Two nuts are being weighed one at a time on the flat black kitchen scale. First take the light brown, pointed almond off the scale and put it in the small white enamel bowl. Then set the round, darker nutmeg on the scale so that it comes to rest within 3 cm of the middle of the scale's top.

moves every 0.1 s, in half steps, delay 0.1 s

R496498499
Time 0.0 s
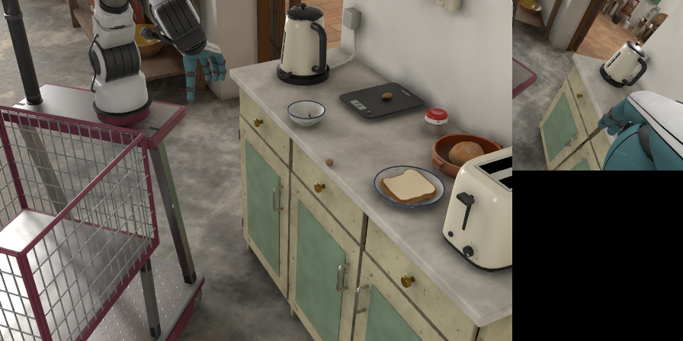C534 R467657569500600500535500594096t515488623i521606624m504606625r487607622e418575621

hold
Ri501500500r500489501
Ri502500500m501500500r500458494
Ri502500500m502500500r502437467
Rm502500500r503450448
Rr502478458
Rr501496480
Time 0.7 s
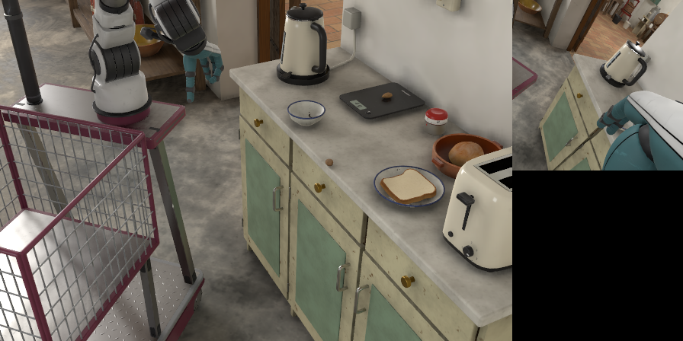C534 R467657569500600500535500594096t515488623i523605624m506606625r489543590e418575621

Rr500499493
Rt500501500i500499500m500499500r500501494
R507500505t500512501i500485501m500488500r500501496
R518504514501498498500
R536510527501496498500t500514501i501487500m500488500
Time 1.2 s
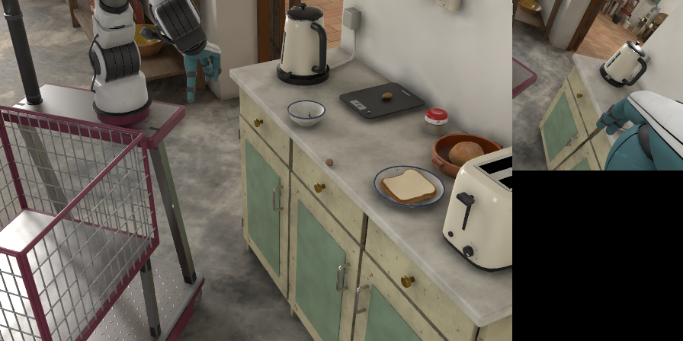C534 R467657570500600500535500594095t515491624i523601625m506603625r490540566e418575621

R551516540499496497500t500512500i501489500m500488500
R564522549500494496500t500513500i500488500m500488500
R573524555500492496500t500513500i500488500m500488500
R578524557500492496500t500512500i500489500m500488500
R578524559500494494500t500509500i500495500m500490500
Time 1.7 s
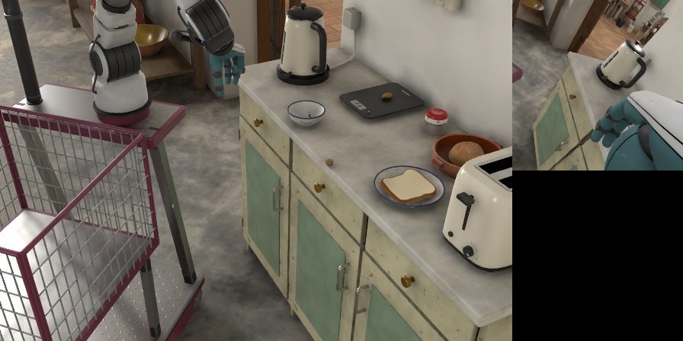C534 R483663581502600500530500595053t515512624i524579625m506582625r490540566e423576623

R578524559500494494500t500502500i500497500m500495500
R578524559498492495500t500502500i500499500m500497500
R579524560498492495500t500502500i500497500
R579524560500494494500t500508498i499495499m500495498r500500497
R577524556500494494500t500503500i500498500m500498500r500500499
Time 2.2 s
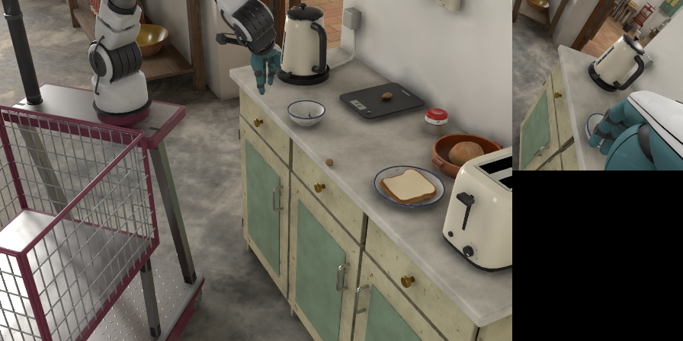C534 R506670598506600499523500597037t515520625i524572625m506572625r490540566e432578623

R578524559500492494500t500499500i500502500m500501500r500500501
R579524560500492494500
R579524560500494496500r500500501
R579526560500494496500e552530495
R578524557499492493500
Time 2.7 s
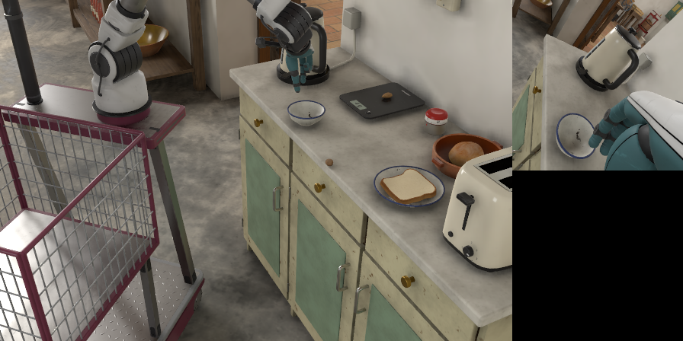C534 R528678614510600499517499599035t515522624i524572625m506572625r490540566e445584624

R578524557499492493500
R579524560500494494500
R578524557500494494500
R579524560500492496500
R578524559500494496500
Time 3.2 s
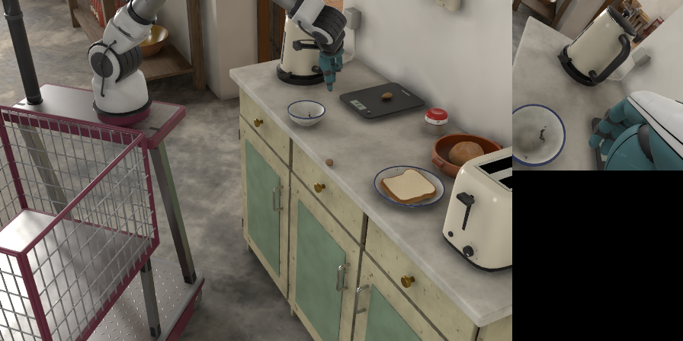C534 R551685630515599500510499599035t515522624i524572625m506572625r490540566e460594624

R579524560500494494500
R577524556499492493500
R578524557499492493500
R578522557500494494500
R579524560500494496500
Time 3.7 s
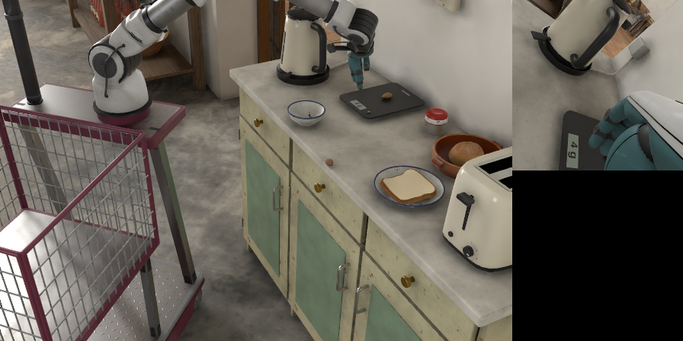C534 R573693646518598500503500600035t515522624i524572625m506572625r490540566e477609629

R573522555500494496500
R564520549500494496500
R550514537500496496500
R536510527500496496500
R518502514
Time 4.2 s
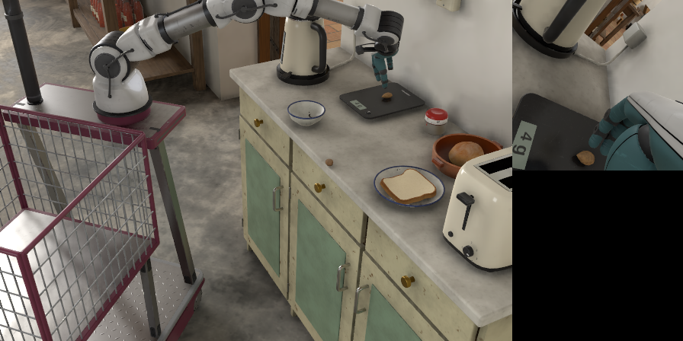C534 R593700661521598500497500600035t515522624i524572625m506572625r490540566e492629637

hold
R498496499
hold
R498496499
hold
R497498501
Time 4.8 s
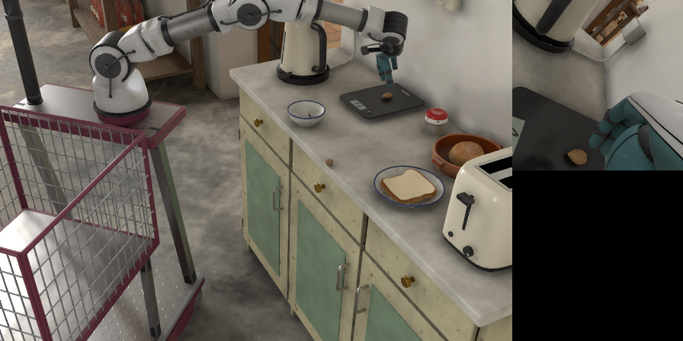C534 R595700663522597501497500600035t515522624i524572625m506572625r490540566e494633639

R502506512
R506516524501498503500
R508530533500498504500
R511540537500498504500
R507544526
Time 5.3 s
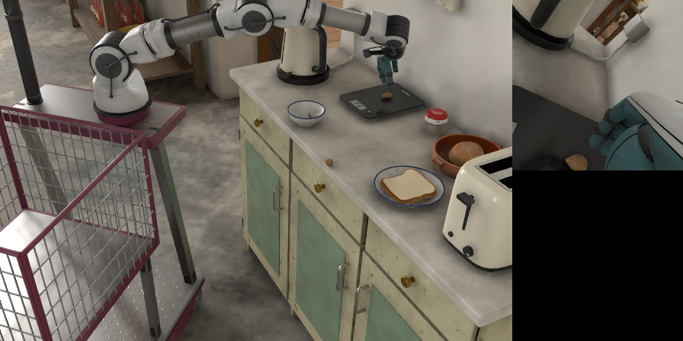C534 R597706668520598501496500600035t515522624i524572625m506572625r490540566e497639642

R502542512
R499532504500500500500
R497520501
R496508499
hold
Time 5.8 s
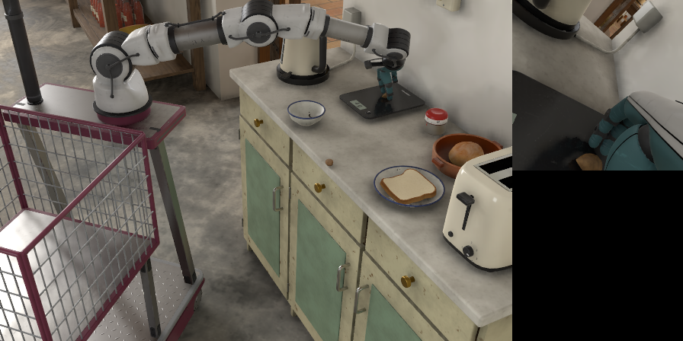C534 R599716671519598501495500600035t515522624i524572625m506572625r490540566e500647644

hold
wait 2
R496494499
R494492498
hold
hold
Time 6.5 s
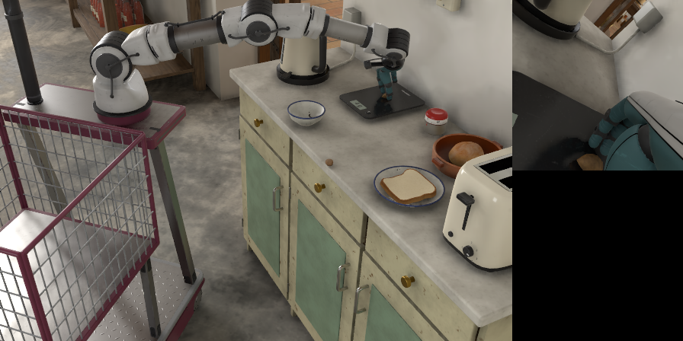C534 R598715671519598501495500600035t515522624i524572625m506572625r490540566e499646644

hold
R496496499t500505500i500496500m500496500
hold
Ri500496500m500496500
Rt500504500i500496500m500496500
Ri500496500m500496500
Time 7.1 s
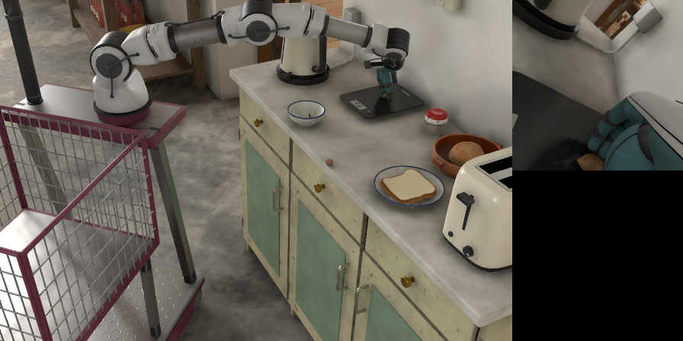C534 R598715671519598501495500600026t515526624i524568625m506568625r490540566e499646644

Rt500503500i500496500m500496500
Rt500503500i500495500m500496500
Rt500504500i500495500m500496500
Ri500495500m500498500
Rt500501500i500499500
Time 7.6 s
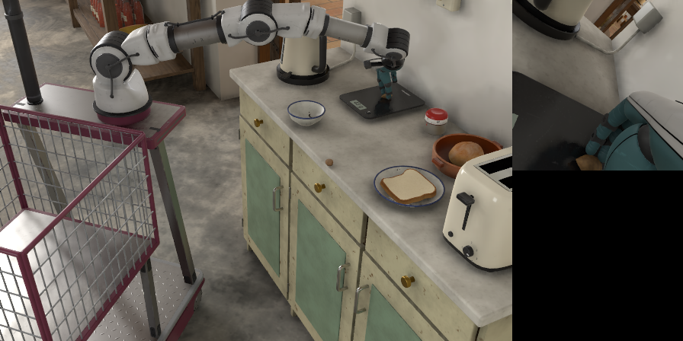C534 R598715671519598501495500600017t515530625i524561626m506563625r490540566e499646644

Rt500504499i500499499m500498499r500500498
Rr500500497
R496494499t500505499i499497499m500497499r500500497
R496482499r500500497
R494468498
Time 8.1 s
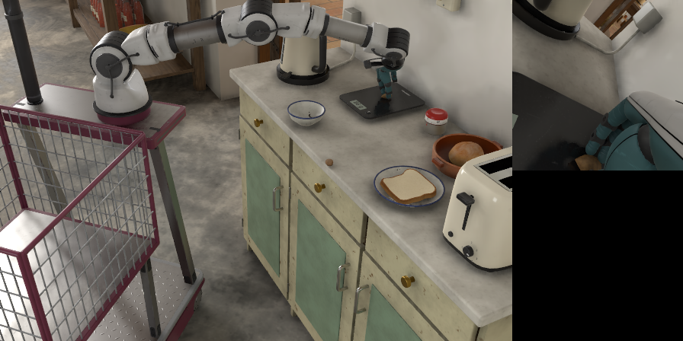C534 R598715671519598501495500600014t515531624i524561625m506561625r490540563e499646644

R491452496500504500500r500501498
R480438492500510500500i500499500m500499500
R452438481500516500500t500502501i501497501m500497501r500500505
R425450468500518500500
R406474460500520500500t500503500i500496500m500496500
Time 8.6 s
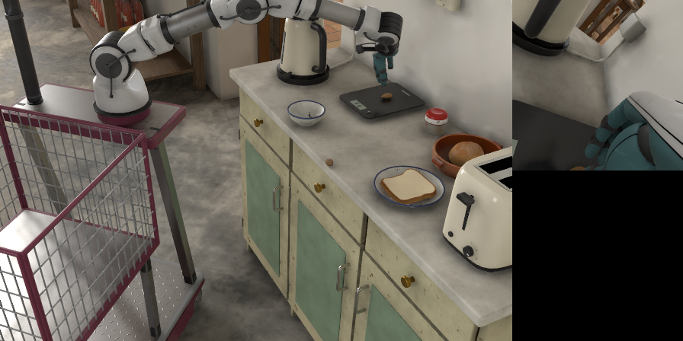C534 R591702668519598499504500600007t515535624i524557626m506558625r490540564e493630642

R400494458500520500500t500505500i500494500m500495500
R411502464500516500500t500505500m500495500e438424482
R448500479t500504500m500495500
Rt500502499i499497499m500499499
Rt500505499i499497499m500498499r500500498
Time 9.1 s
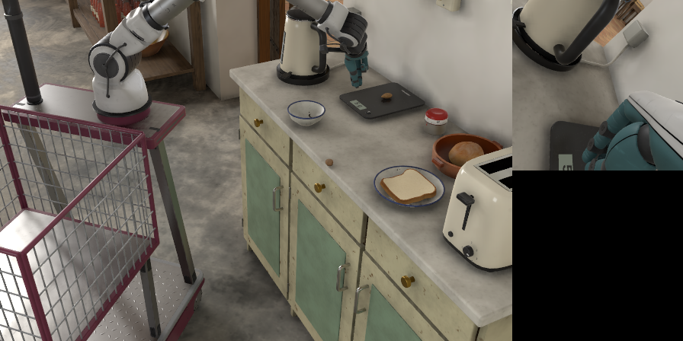C534 R572701660520598497517500599000t515541625i524551626m506551625r490540566e476605635

R500496500500500500500r500500497
R510496502t500499499i500503500m500504500r500500498
R526496504t500488500i501512501m500513501r500500501
R545498507500494500500t500482500i502518500m500519500
R560498511501488503500t500483500i500514500m500516500r500500502
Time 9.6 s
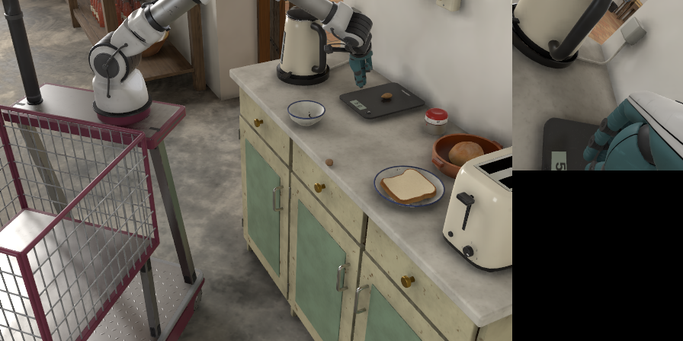C534 R577701661519598497516500599008t515536624i524558626m506560625r490540565e478607636

R568498512500482504500i499511499
R565498511500480504500t500495500
R546498508501484503500
R532498506499490502500
R514496503
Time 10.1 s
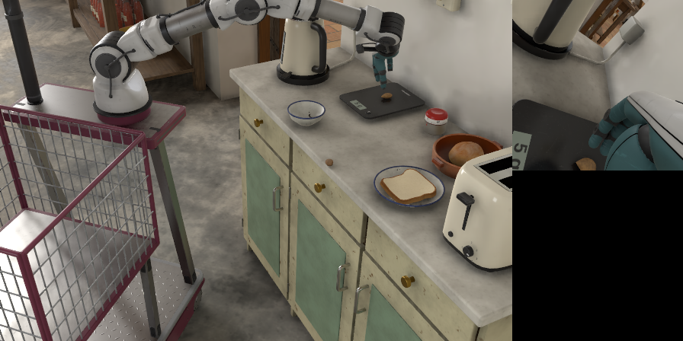C534 R592702664516599500501500600035t515521624i524572625m506572625r490540566e493630639

hold
hold
hold
R503504508
R512514518
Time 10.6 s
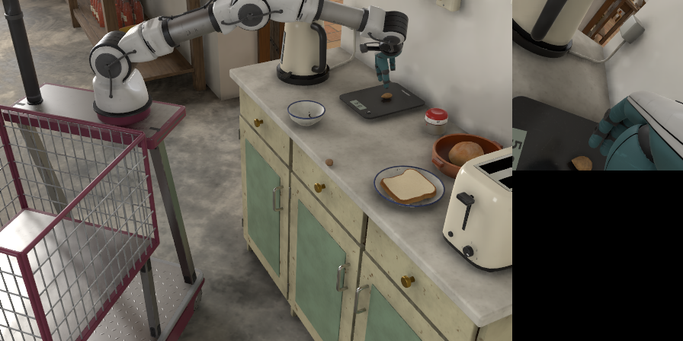C534 R594702664516599500500500600036t515521624i524572625m506572625r490540566e495634640

R517528528
R517540528
R512544520
R505542509
R499532502
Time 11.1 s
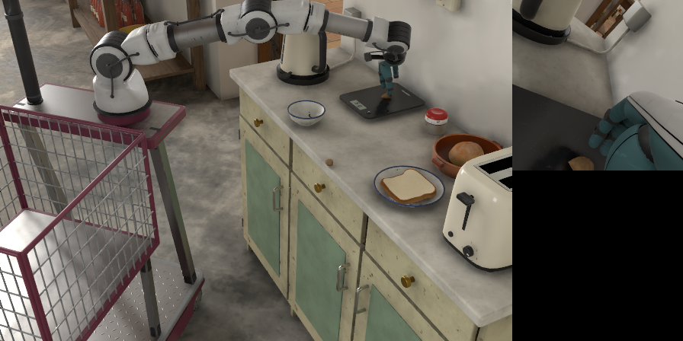C534 R598712670515599499500500600036t515521624i524572625m506572625r490540566e499645644

R496520499
R496508499
hold
hold
Rt500506500i500496500m500496500
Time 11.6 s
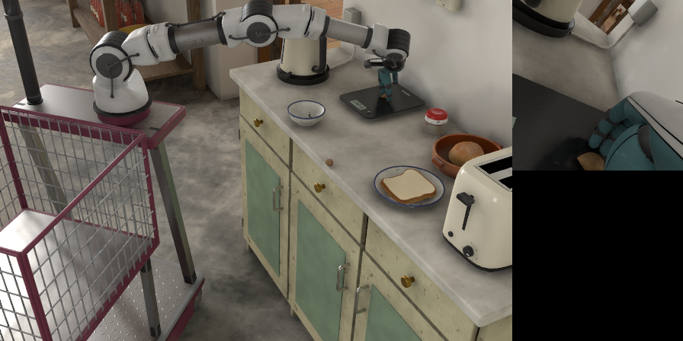C534 R598716671516599500500500600035t515521624i524572625m506572625r490540566e500647644

R496498499
Rt500505500m500496500
Rt500504500i500496500m500496500
Rt500504500i500496500m500496500
R496498499500500500500t500504500i500496500m500496500
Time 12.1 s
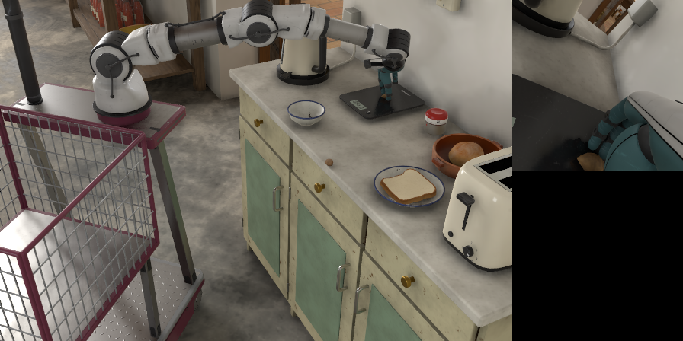C534 R598716671516599500501500600024t515528624i524569625m506566625r490540566e500647644

Rt500504500i500495500m500496500
Rt500504500i500495500m500495500
Rt500499500i500495500m501500500
Ri500494500m500501500
Ri500494500
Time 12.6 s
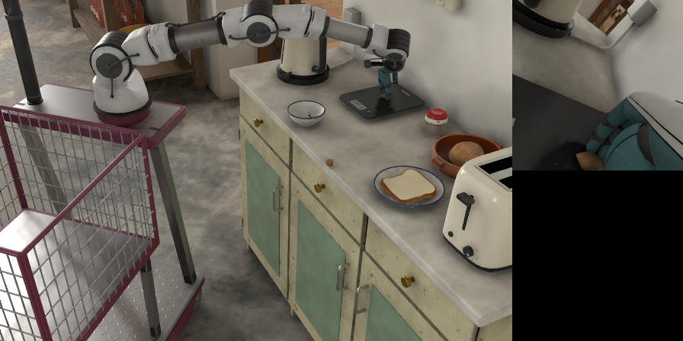C534 R598716671516599500501500600018t515530625i524564626m506563626r490540566e500647644

hold
Rt500506499i499498499m500497499r500500499
Rt500507499r500500497
R497494497t501507499i499498499m500497499
R496482499i500497499r500500497
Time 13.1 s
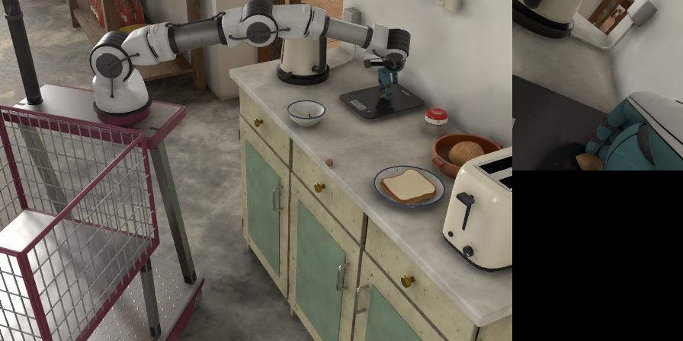C534 R598716671515599500501500600017t515531625i524562626m506563625r490541564e500647644

R494464498500502500500r500500497
R489444496500506500500r500501498
R470440488500512500500
R442442477501516498500
R419458465500516500500
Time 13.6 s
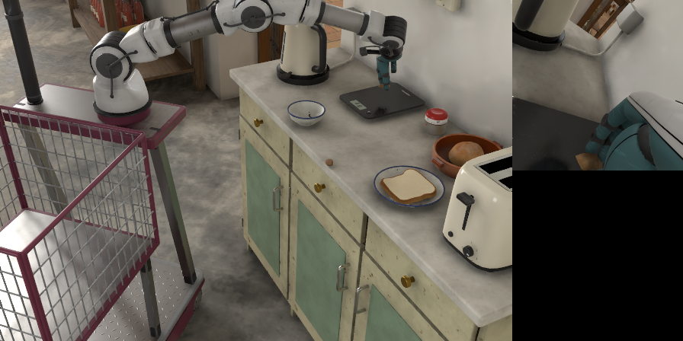C534 R594705669515599499507500600016t515531625i524562626m506563625r490541561e496636643

R404482460500516500500
R400498458500518500500
R399502457500518500500
R396504458499518502500
R396504458499518502500e434436482
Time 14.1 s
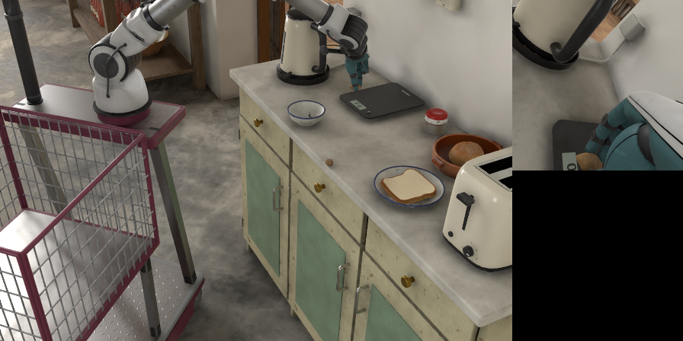C534 R569703658516599496523500597016t515531625i524562626m506563625r490541561e477606635

R398504459502518501500e435444485
R399504457502518501500e436450483
R406502460499516502500e440458483
R416502467499514502500
R430502470499512502500
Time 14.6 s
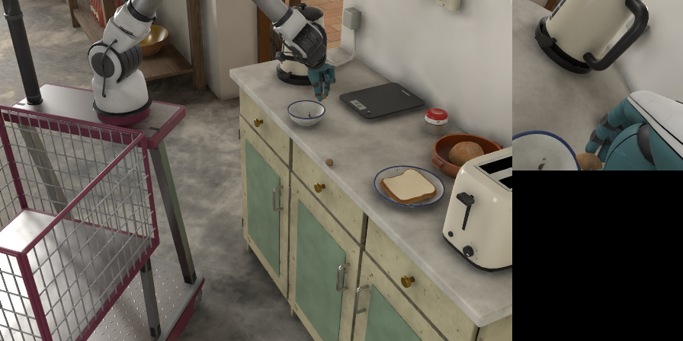C534 R543704648515599494539500592016t515531625i524562626m506563625r490541561e458590629

R450500480500508500500
R468498487500504500500
hold
hold
hold
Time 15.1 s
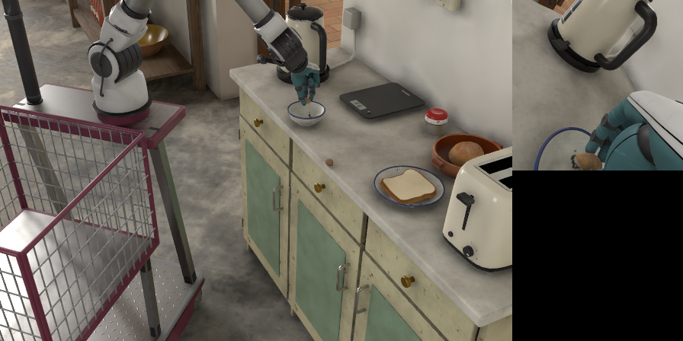C534 R534705644514599493544500590016t515531625i524562626m506563625r490541561e450586628

hold
R497514497
R498534495
R498548495
R497554497
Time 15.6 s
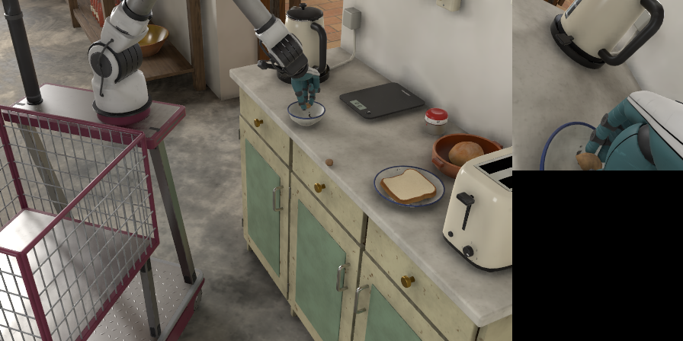C534 R534710643514599493544500590016t515531625i524562626m506563625r490541561e452587626

R496542499
R496528499500502500500
R498512499
R498502499
hold
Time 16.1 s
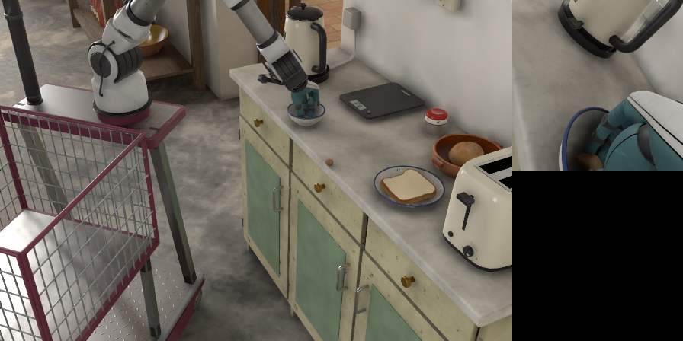C534 R534719643514599493545500589016t515531625i524562626m506563625r490541561e457593621

hold
Rt501503500i499498500m500499500
Rt499500500i500499500m500499500
Rt500498500i500502500m500502500
Rt500496500i500504500m500505500
Rt500494500i500508500m500508500r500500501
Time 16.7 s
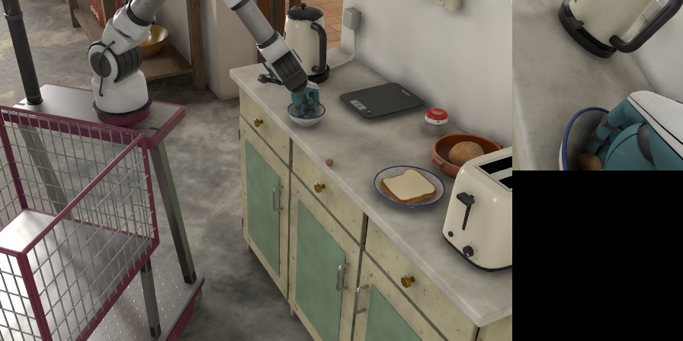C534 R534719643514599493545500590019t515529625i524563626m506564625r490541561e457593621

Ri500506500m500504500r500499503
Rt500497499i500503499r500499504
Rt500499499
Rr500500502
hold
R498490499t500501500
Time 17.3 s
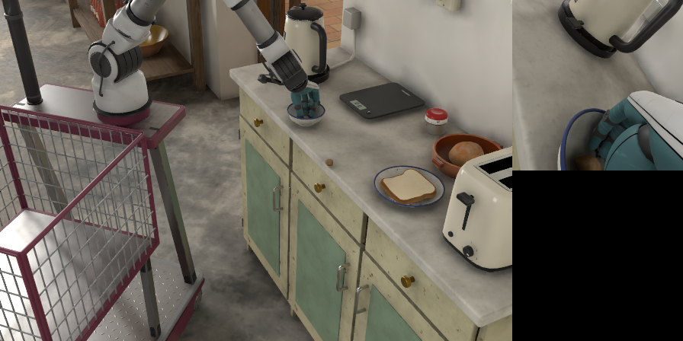C534 R534719643514599493545500590030t515524624i524569625m506569625r490540565e457593621

R498476499
R498460499
R496446499
R496446499
R498454499
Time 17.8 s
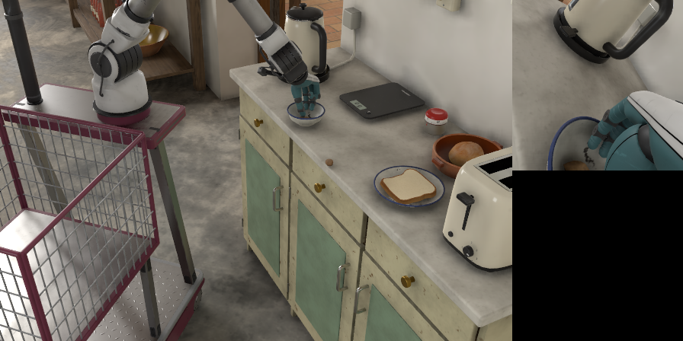C534 R534712643514599493545500590029t515525624i524569625m506569625r490541566e454589624

R498470499
R498484499
hold
hold
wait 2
R498498499
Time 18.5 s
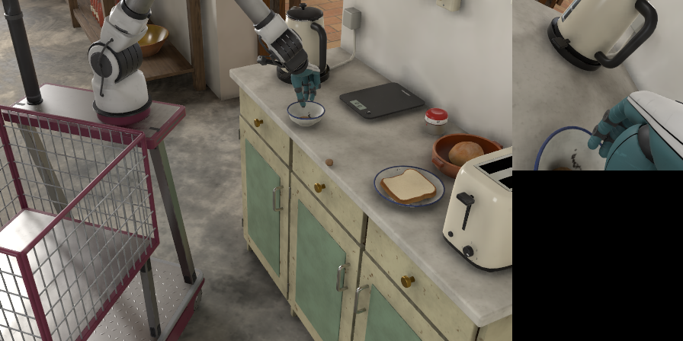C534 R534706643514599493545500590029t515525624i524569625m506569625r490541566e450586627

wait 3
Rt500499501i499501501
Rt500491502i498511503m499491494
Rt500478502i497522502m499478477
Rt500469499i494528499m500478462
Rt500472497i493525496m502487462
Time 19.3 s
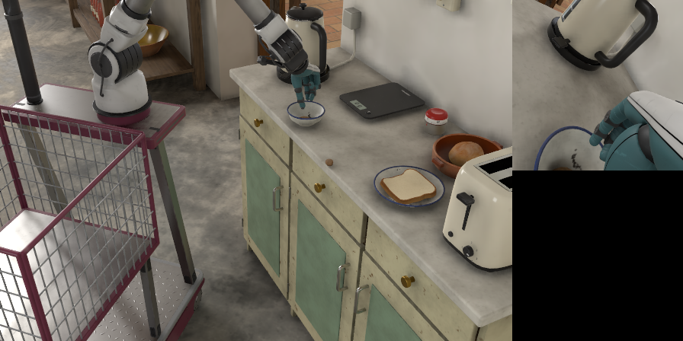C534 R534706643514599493545500590039t515515626i522581628m504557616r490541566e450586627

Rm501497476
Rm500498490
Rm500499494
hold
hold
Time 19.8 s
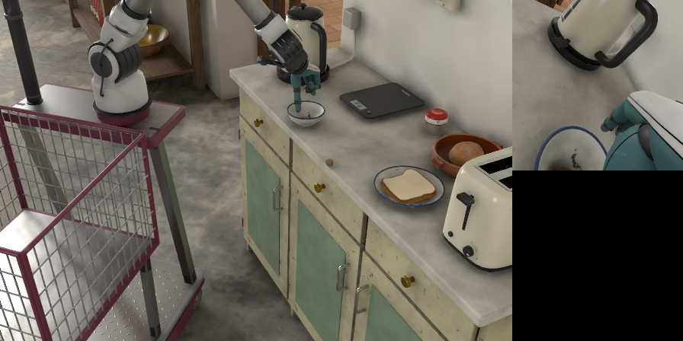C534 R534706643514599493545500590070t515488623i515604624m506543577r490541566e450586627

R499496482502504501500t500506501i499497501
R500494461502508501500t500516501i499488501
R503494439503512503500t500516499i500488501
R503494423504516506500t500513494i500489496
R506494405504520506500t500511487i500490489
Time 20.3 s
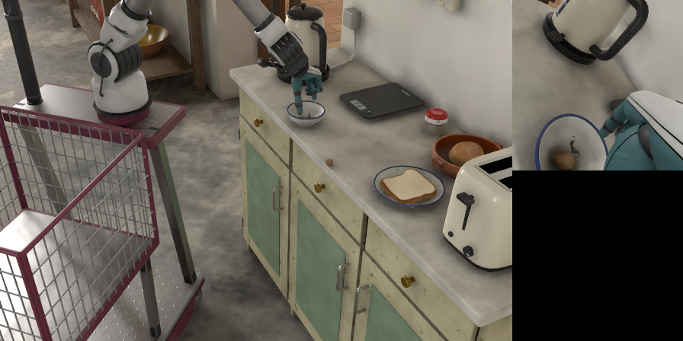C534 R534705636512599493549500587051t515502624i515593626m506544574r490541566e450587625

R506496395505522504500t501510485i501488483
R506498395505524504500t501511488i501490486
R506500393504524506500t501509494i501490493
R506504393504524506500t500502498i500497498
R505504396504522506500t500500499
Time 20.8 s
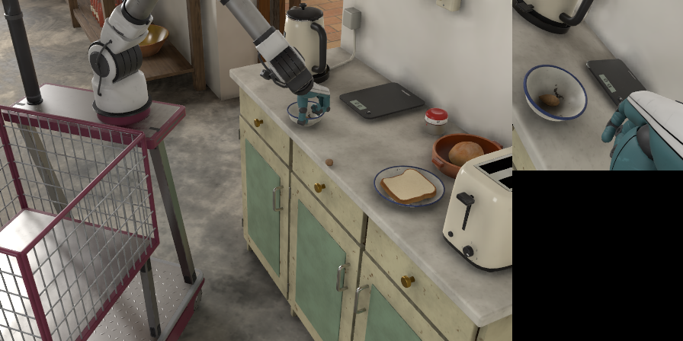C534 R536705609506600496566499575025t516519607i516575608m506544574r490541566e452591616

R504504403504520506500t500502499i500499499m500500498r500500499
R505504418505518504500t501503500i501497500m499500500r500500501
R501504438503514503500t501503500m500500501
R500502457501510503500t500501500i500498500m501500500r500500499
R499500480t500501500m501500500r500499500
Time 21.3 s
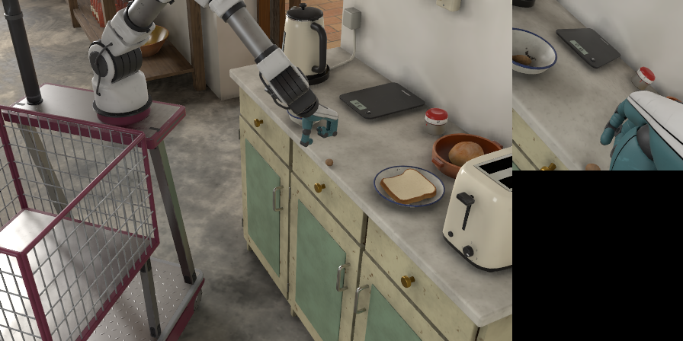C534 R537707585500600500578500562020t517522606i517571607m506543574r490540566e455598608

R499498493t500501500i500498500m500500499r500500499
Rt500499500i500500501m499500501r500500501
Rt500500501
R500498500i500501500
R507508503501498498500t500501500
R519522506501494498500
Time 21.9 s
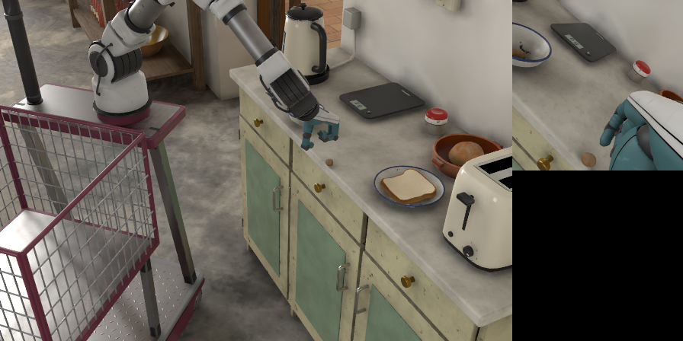C534 R538708583500600500580500560019t517523607i517571608m506543575r490540566e456598607

R531538508500490500500
R537550510500488500500
R527554509500488500500
R510550502500492500500
R502538501
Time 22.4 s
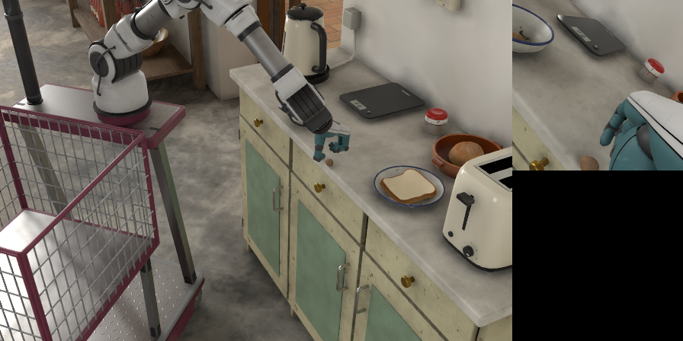C534 R546719585499600500574500567019t517523606i517571608m506544575r490540566e464608603

R501524498
R498512499
hold
R496498499
hold
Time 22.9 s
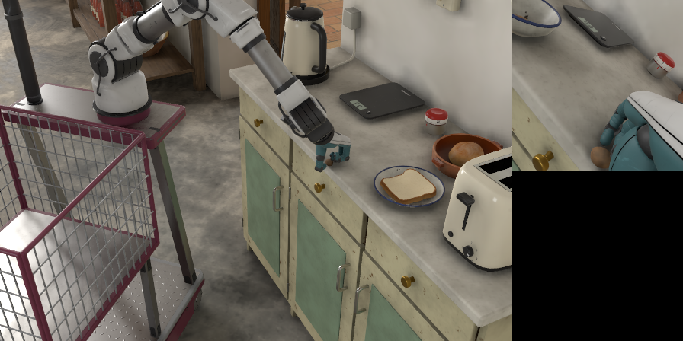C534 R546726585500600500573500568019t517523606i517571607m506544575r490540566e466612601

Rt501505500i500496501
hold
Ri500495501
Ri500495500
Rt500501500i501495500
Rt500501500i501495500
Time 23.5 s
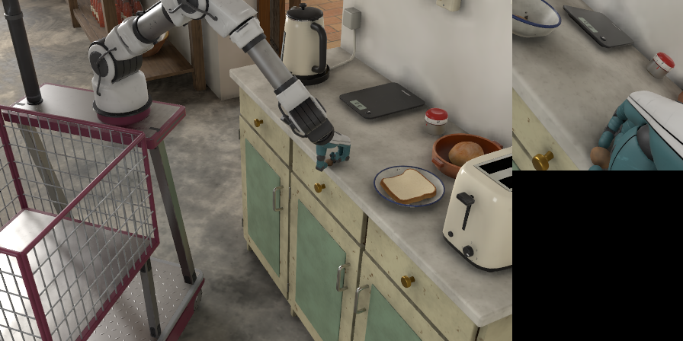C534 R546726585500600500573500568011t518529606i517565608m506543574r490540566e466612601

Rt500502500i501495500
Rt500503500i500496500
Ri499500500
Rt500501499i500499499m500500499r500500499
R498496499m501500497r500500497
R498486499t500501499i500497500
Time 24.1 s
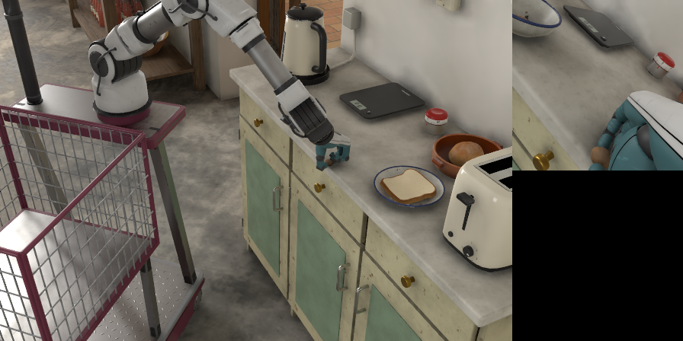C534 R546726585500600500573500568007t517531607i518562607m506543574r490540566e466612601

R498472499m500500497r500500497
R499456502m500500497r500500497
R501442507r500501498
R513432527t500502499m500500498
R526430549
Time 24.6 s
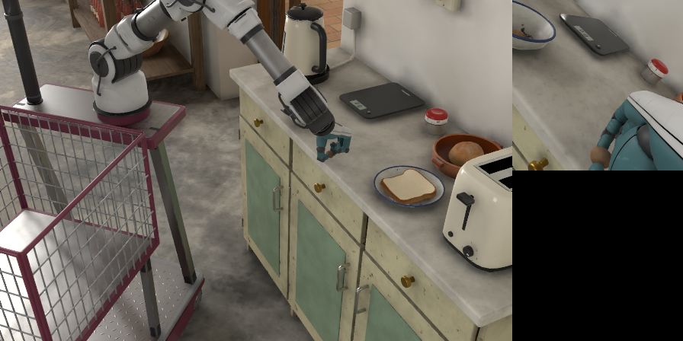C534 R546718586500600500573500568006t517531606i518561608m506543569r490541561e464608604

R537452569
R546472583
R549490588
R549496588
R549498588i501497498r500500499
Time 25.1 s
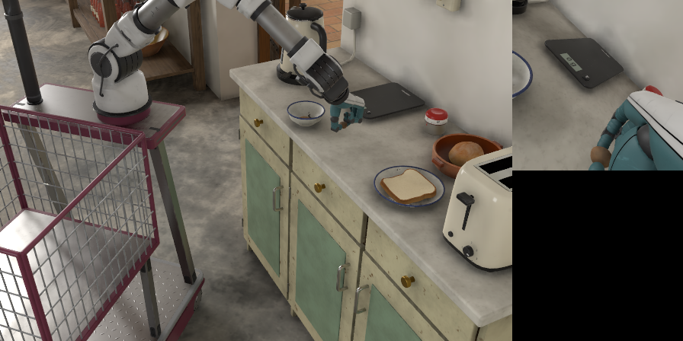C534 R557707605499600500573500568006t518532606i518561608m506543568r490541561e467603616

R550496591
R550496591
R549496588
R550496591t500501500
R549498588
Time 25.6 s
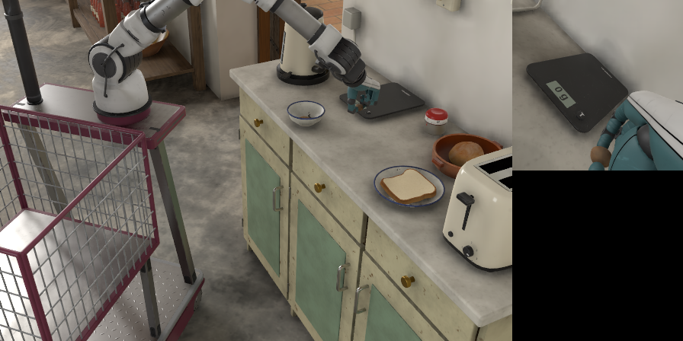C534 R572707630499600500573501568006t518532606i518561608m506543568r490541560e475606628

R548496586
R549498588
R550498591
R549504588e535538559
R543520580
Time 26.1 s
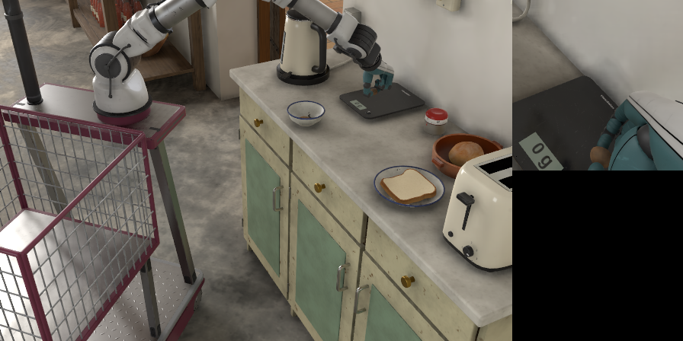C534 R586708654499600500573501568006t518531607i518561608m506543568r490541560e483613641

R534536565
R520544540
R510544519
R501532503501502498500
R498522499
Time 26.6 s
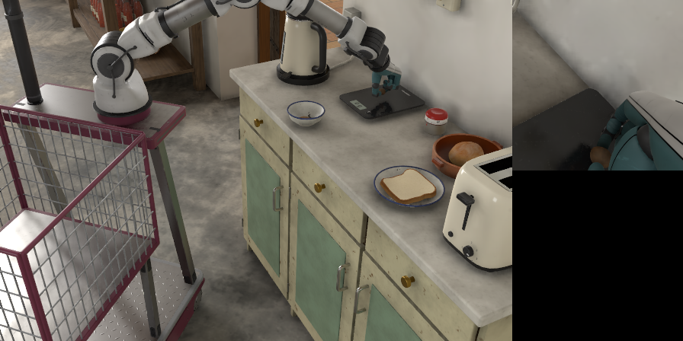C534 R594718669499600500573501568006t518531607i518561608m506543568r490541560e491624650

R496510499
hold
hold
Rt500500499i500498500
Rt501500500i500499500
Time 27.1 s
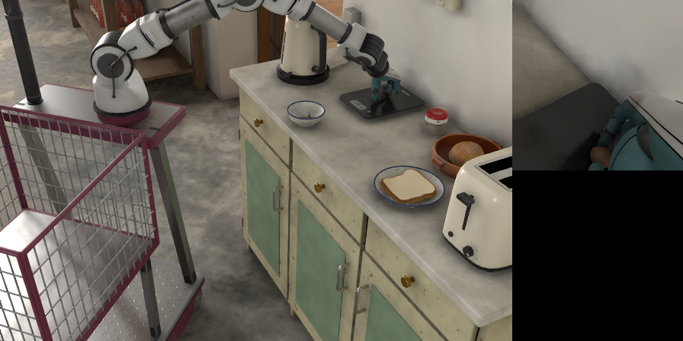C534 R594721669500600500574500568006t518531607i518561607m506543568r490541560e492625649

Rt500498500i500502500
Rt500496501i500505500
Rt499489500i499511500m500500502r500500501
Rt498487500i498514500m500500504r500499503
Rt498489499i498513499m500500504r500499504
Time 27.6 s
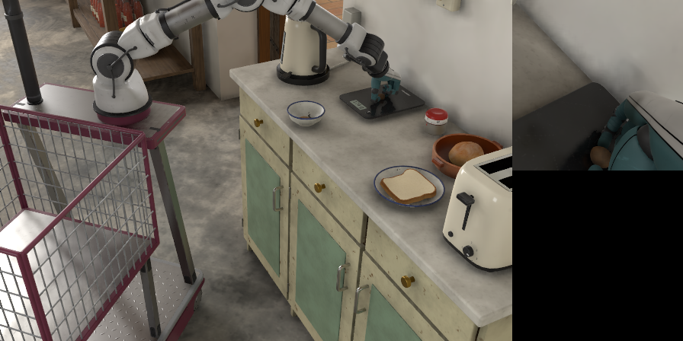C534 R594721669500600500574500568013t518527607i518566607m506543569r490541560e492625649

Rt499493499i498509500m500500503r500499504
R498492499m500500502
R498480499t500500499i499500500
R496462499t500503500i500496500m500500499r500501499
R493446497m500500497r500500498
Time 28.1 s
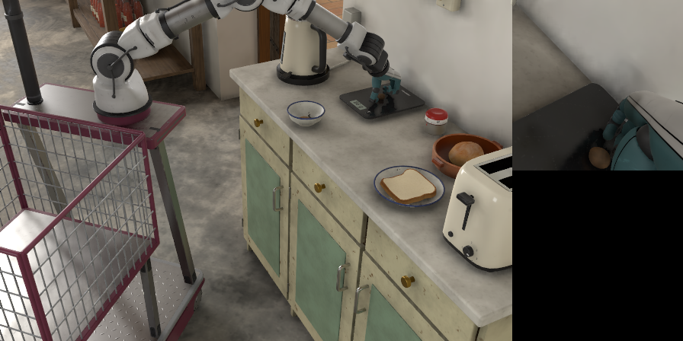C534 R595720669500600500574500568030t516517607i516580607m506543574r490540565e491624650

R483432495t500501500i500499500m500500501r500500501
R470420490t500502500i500498500m500500501r500500501
R455418484t501500500i500500501m500500502r500500502
R442422479t500501500i500498500m500500499r500500499
R439430480t501500500m500500501r500500501
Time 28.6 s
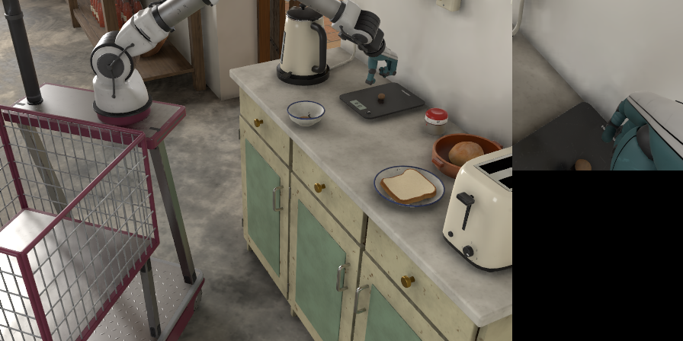C534 R589702667500600500574500568024t516520606i516576607m506543573r490540565e483611649

R445442482t500501499i500497499m500500499r500500499
R455454484t500499500i500500501m500500501r500500501
R466466488t500499500
R479478494i500501500
hold
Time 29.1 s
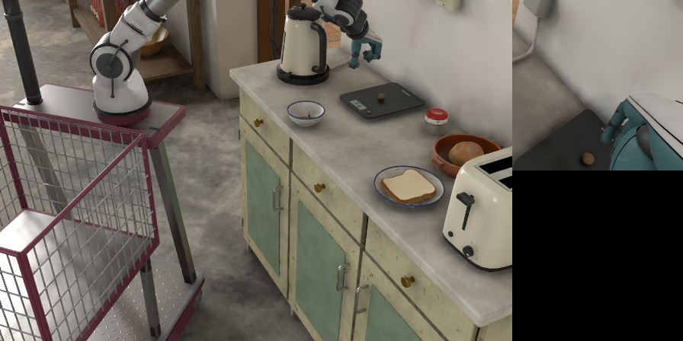C534 R576689663500600500574500568024t516520606i516574608m506543574r490540566e470597647

R496494499
hold
hold
hold
hold
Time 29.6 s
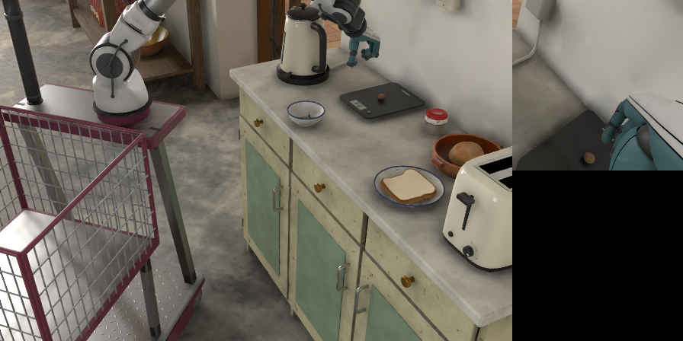C534 R575688663500600500574500568024t517519606i516575607m506543574r490540566e470596647

hold
hold
hold
hold
hold
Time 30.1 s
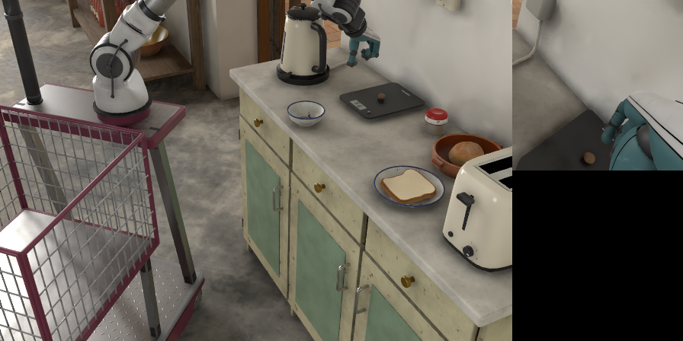C534 R575688663500600500574500568024t517519606i516575607m506543574r490540566e470596647

done
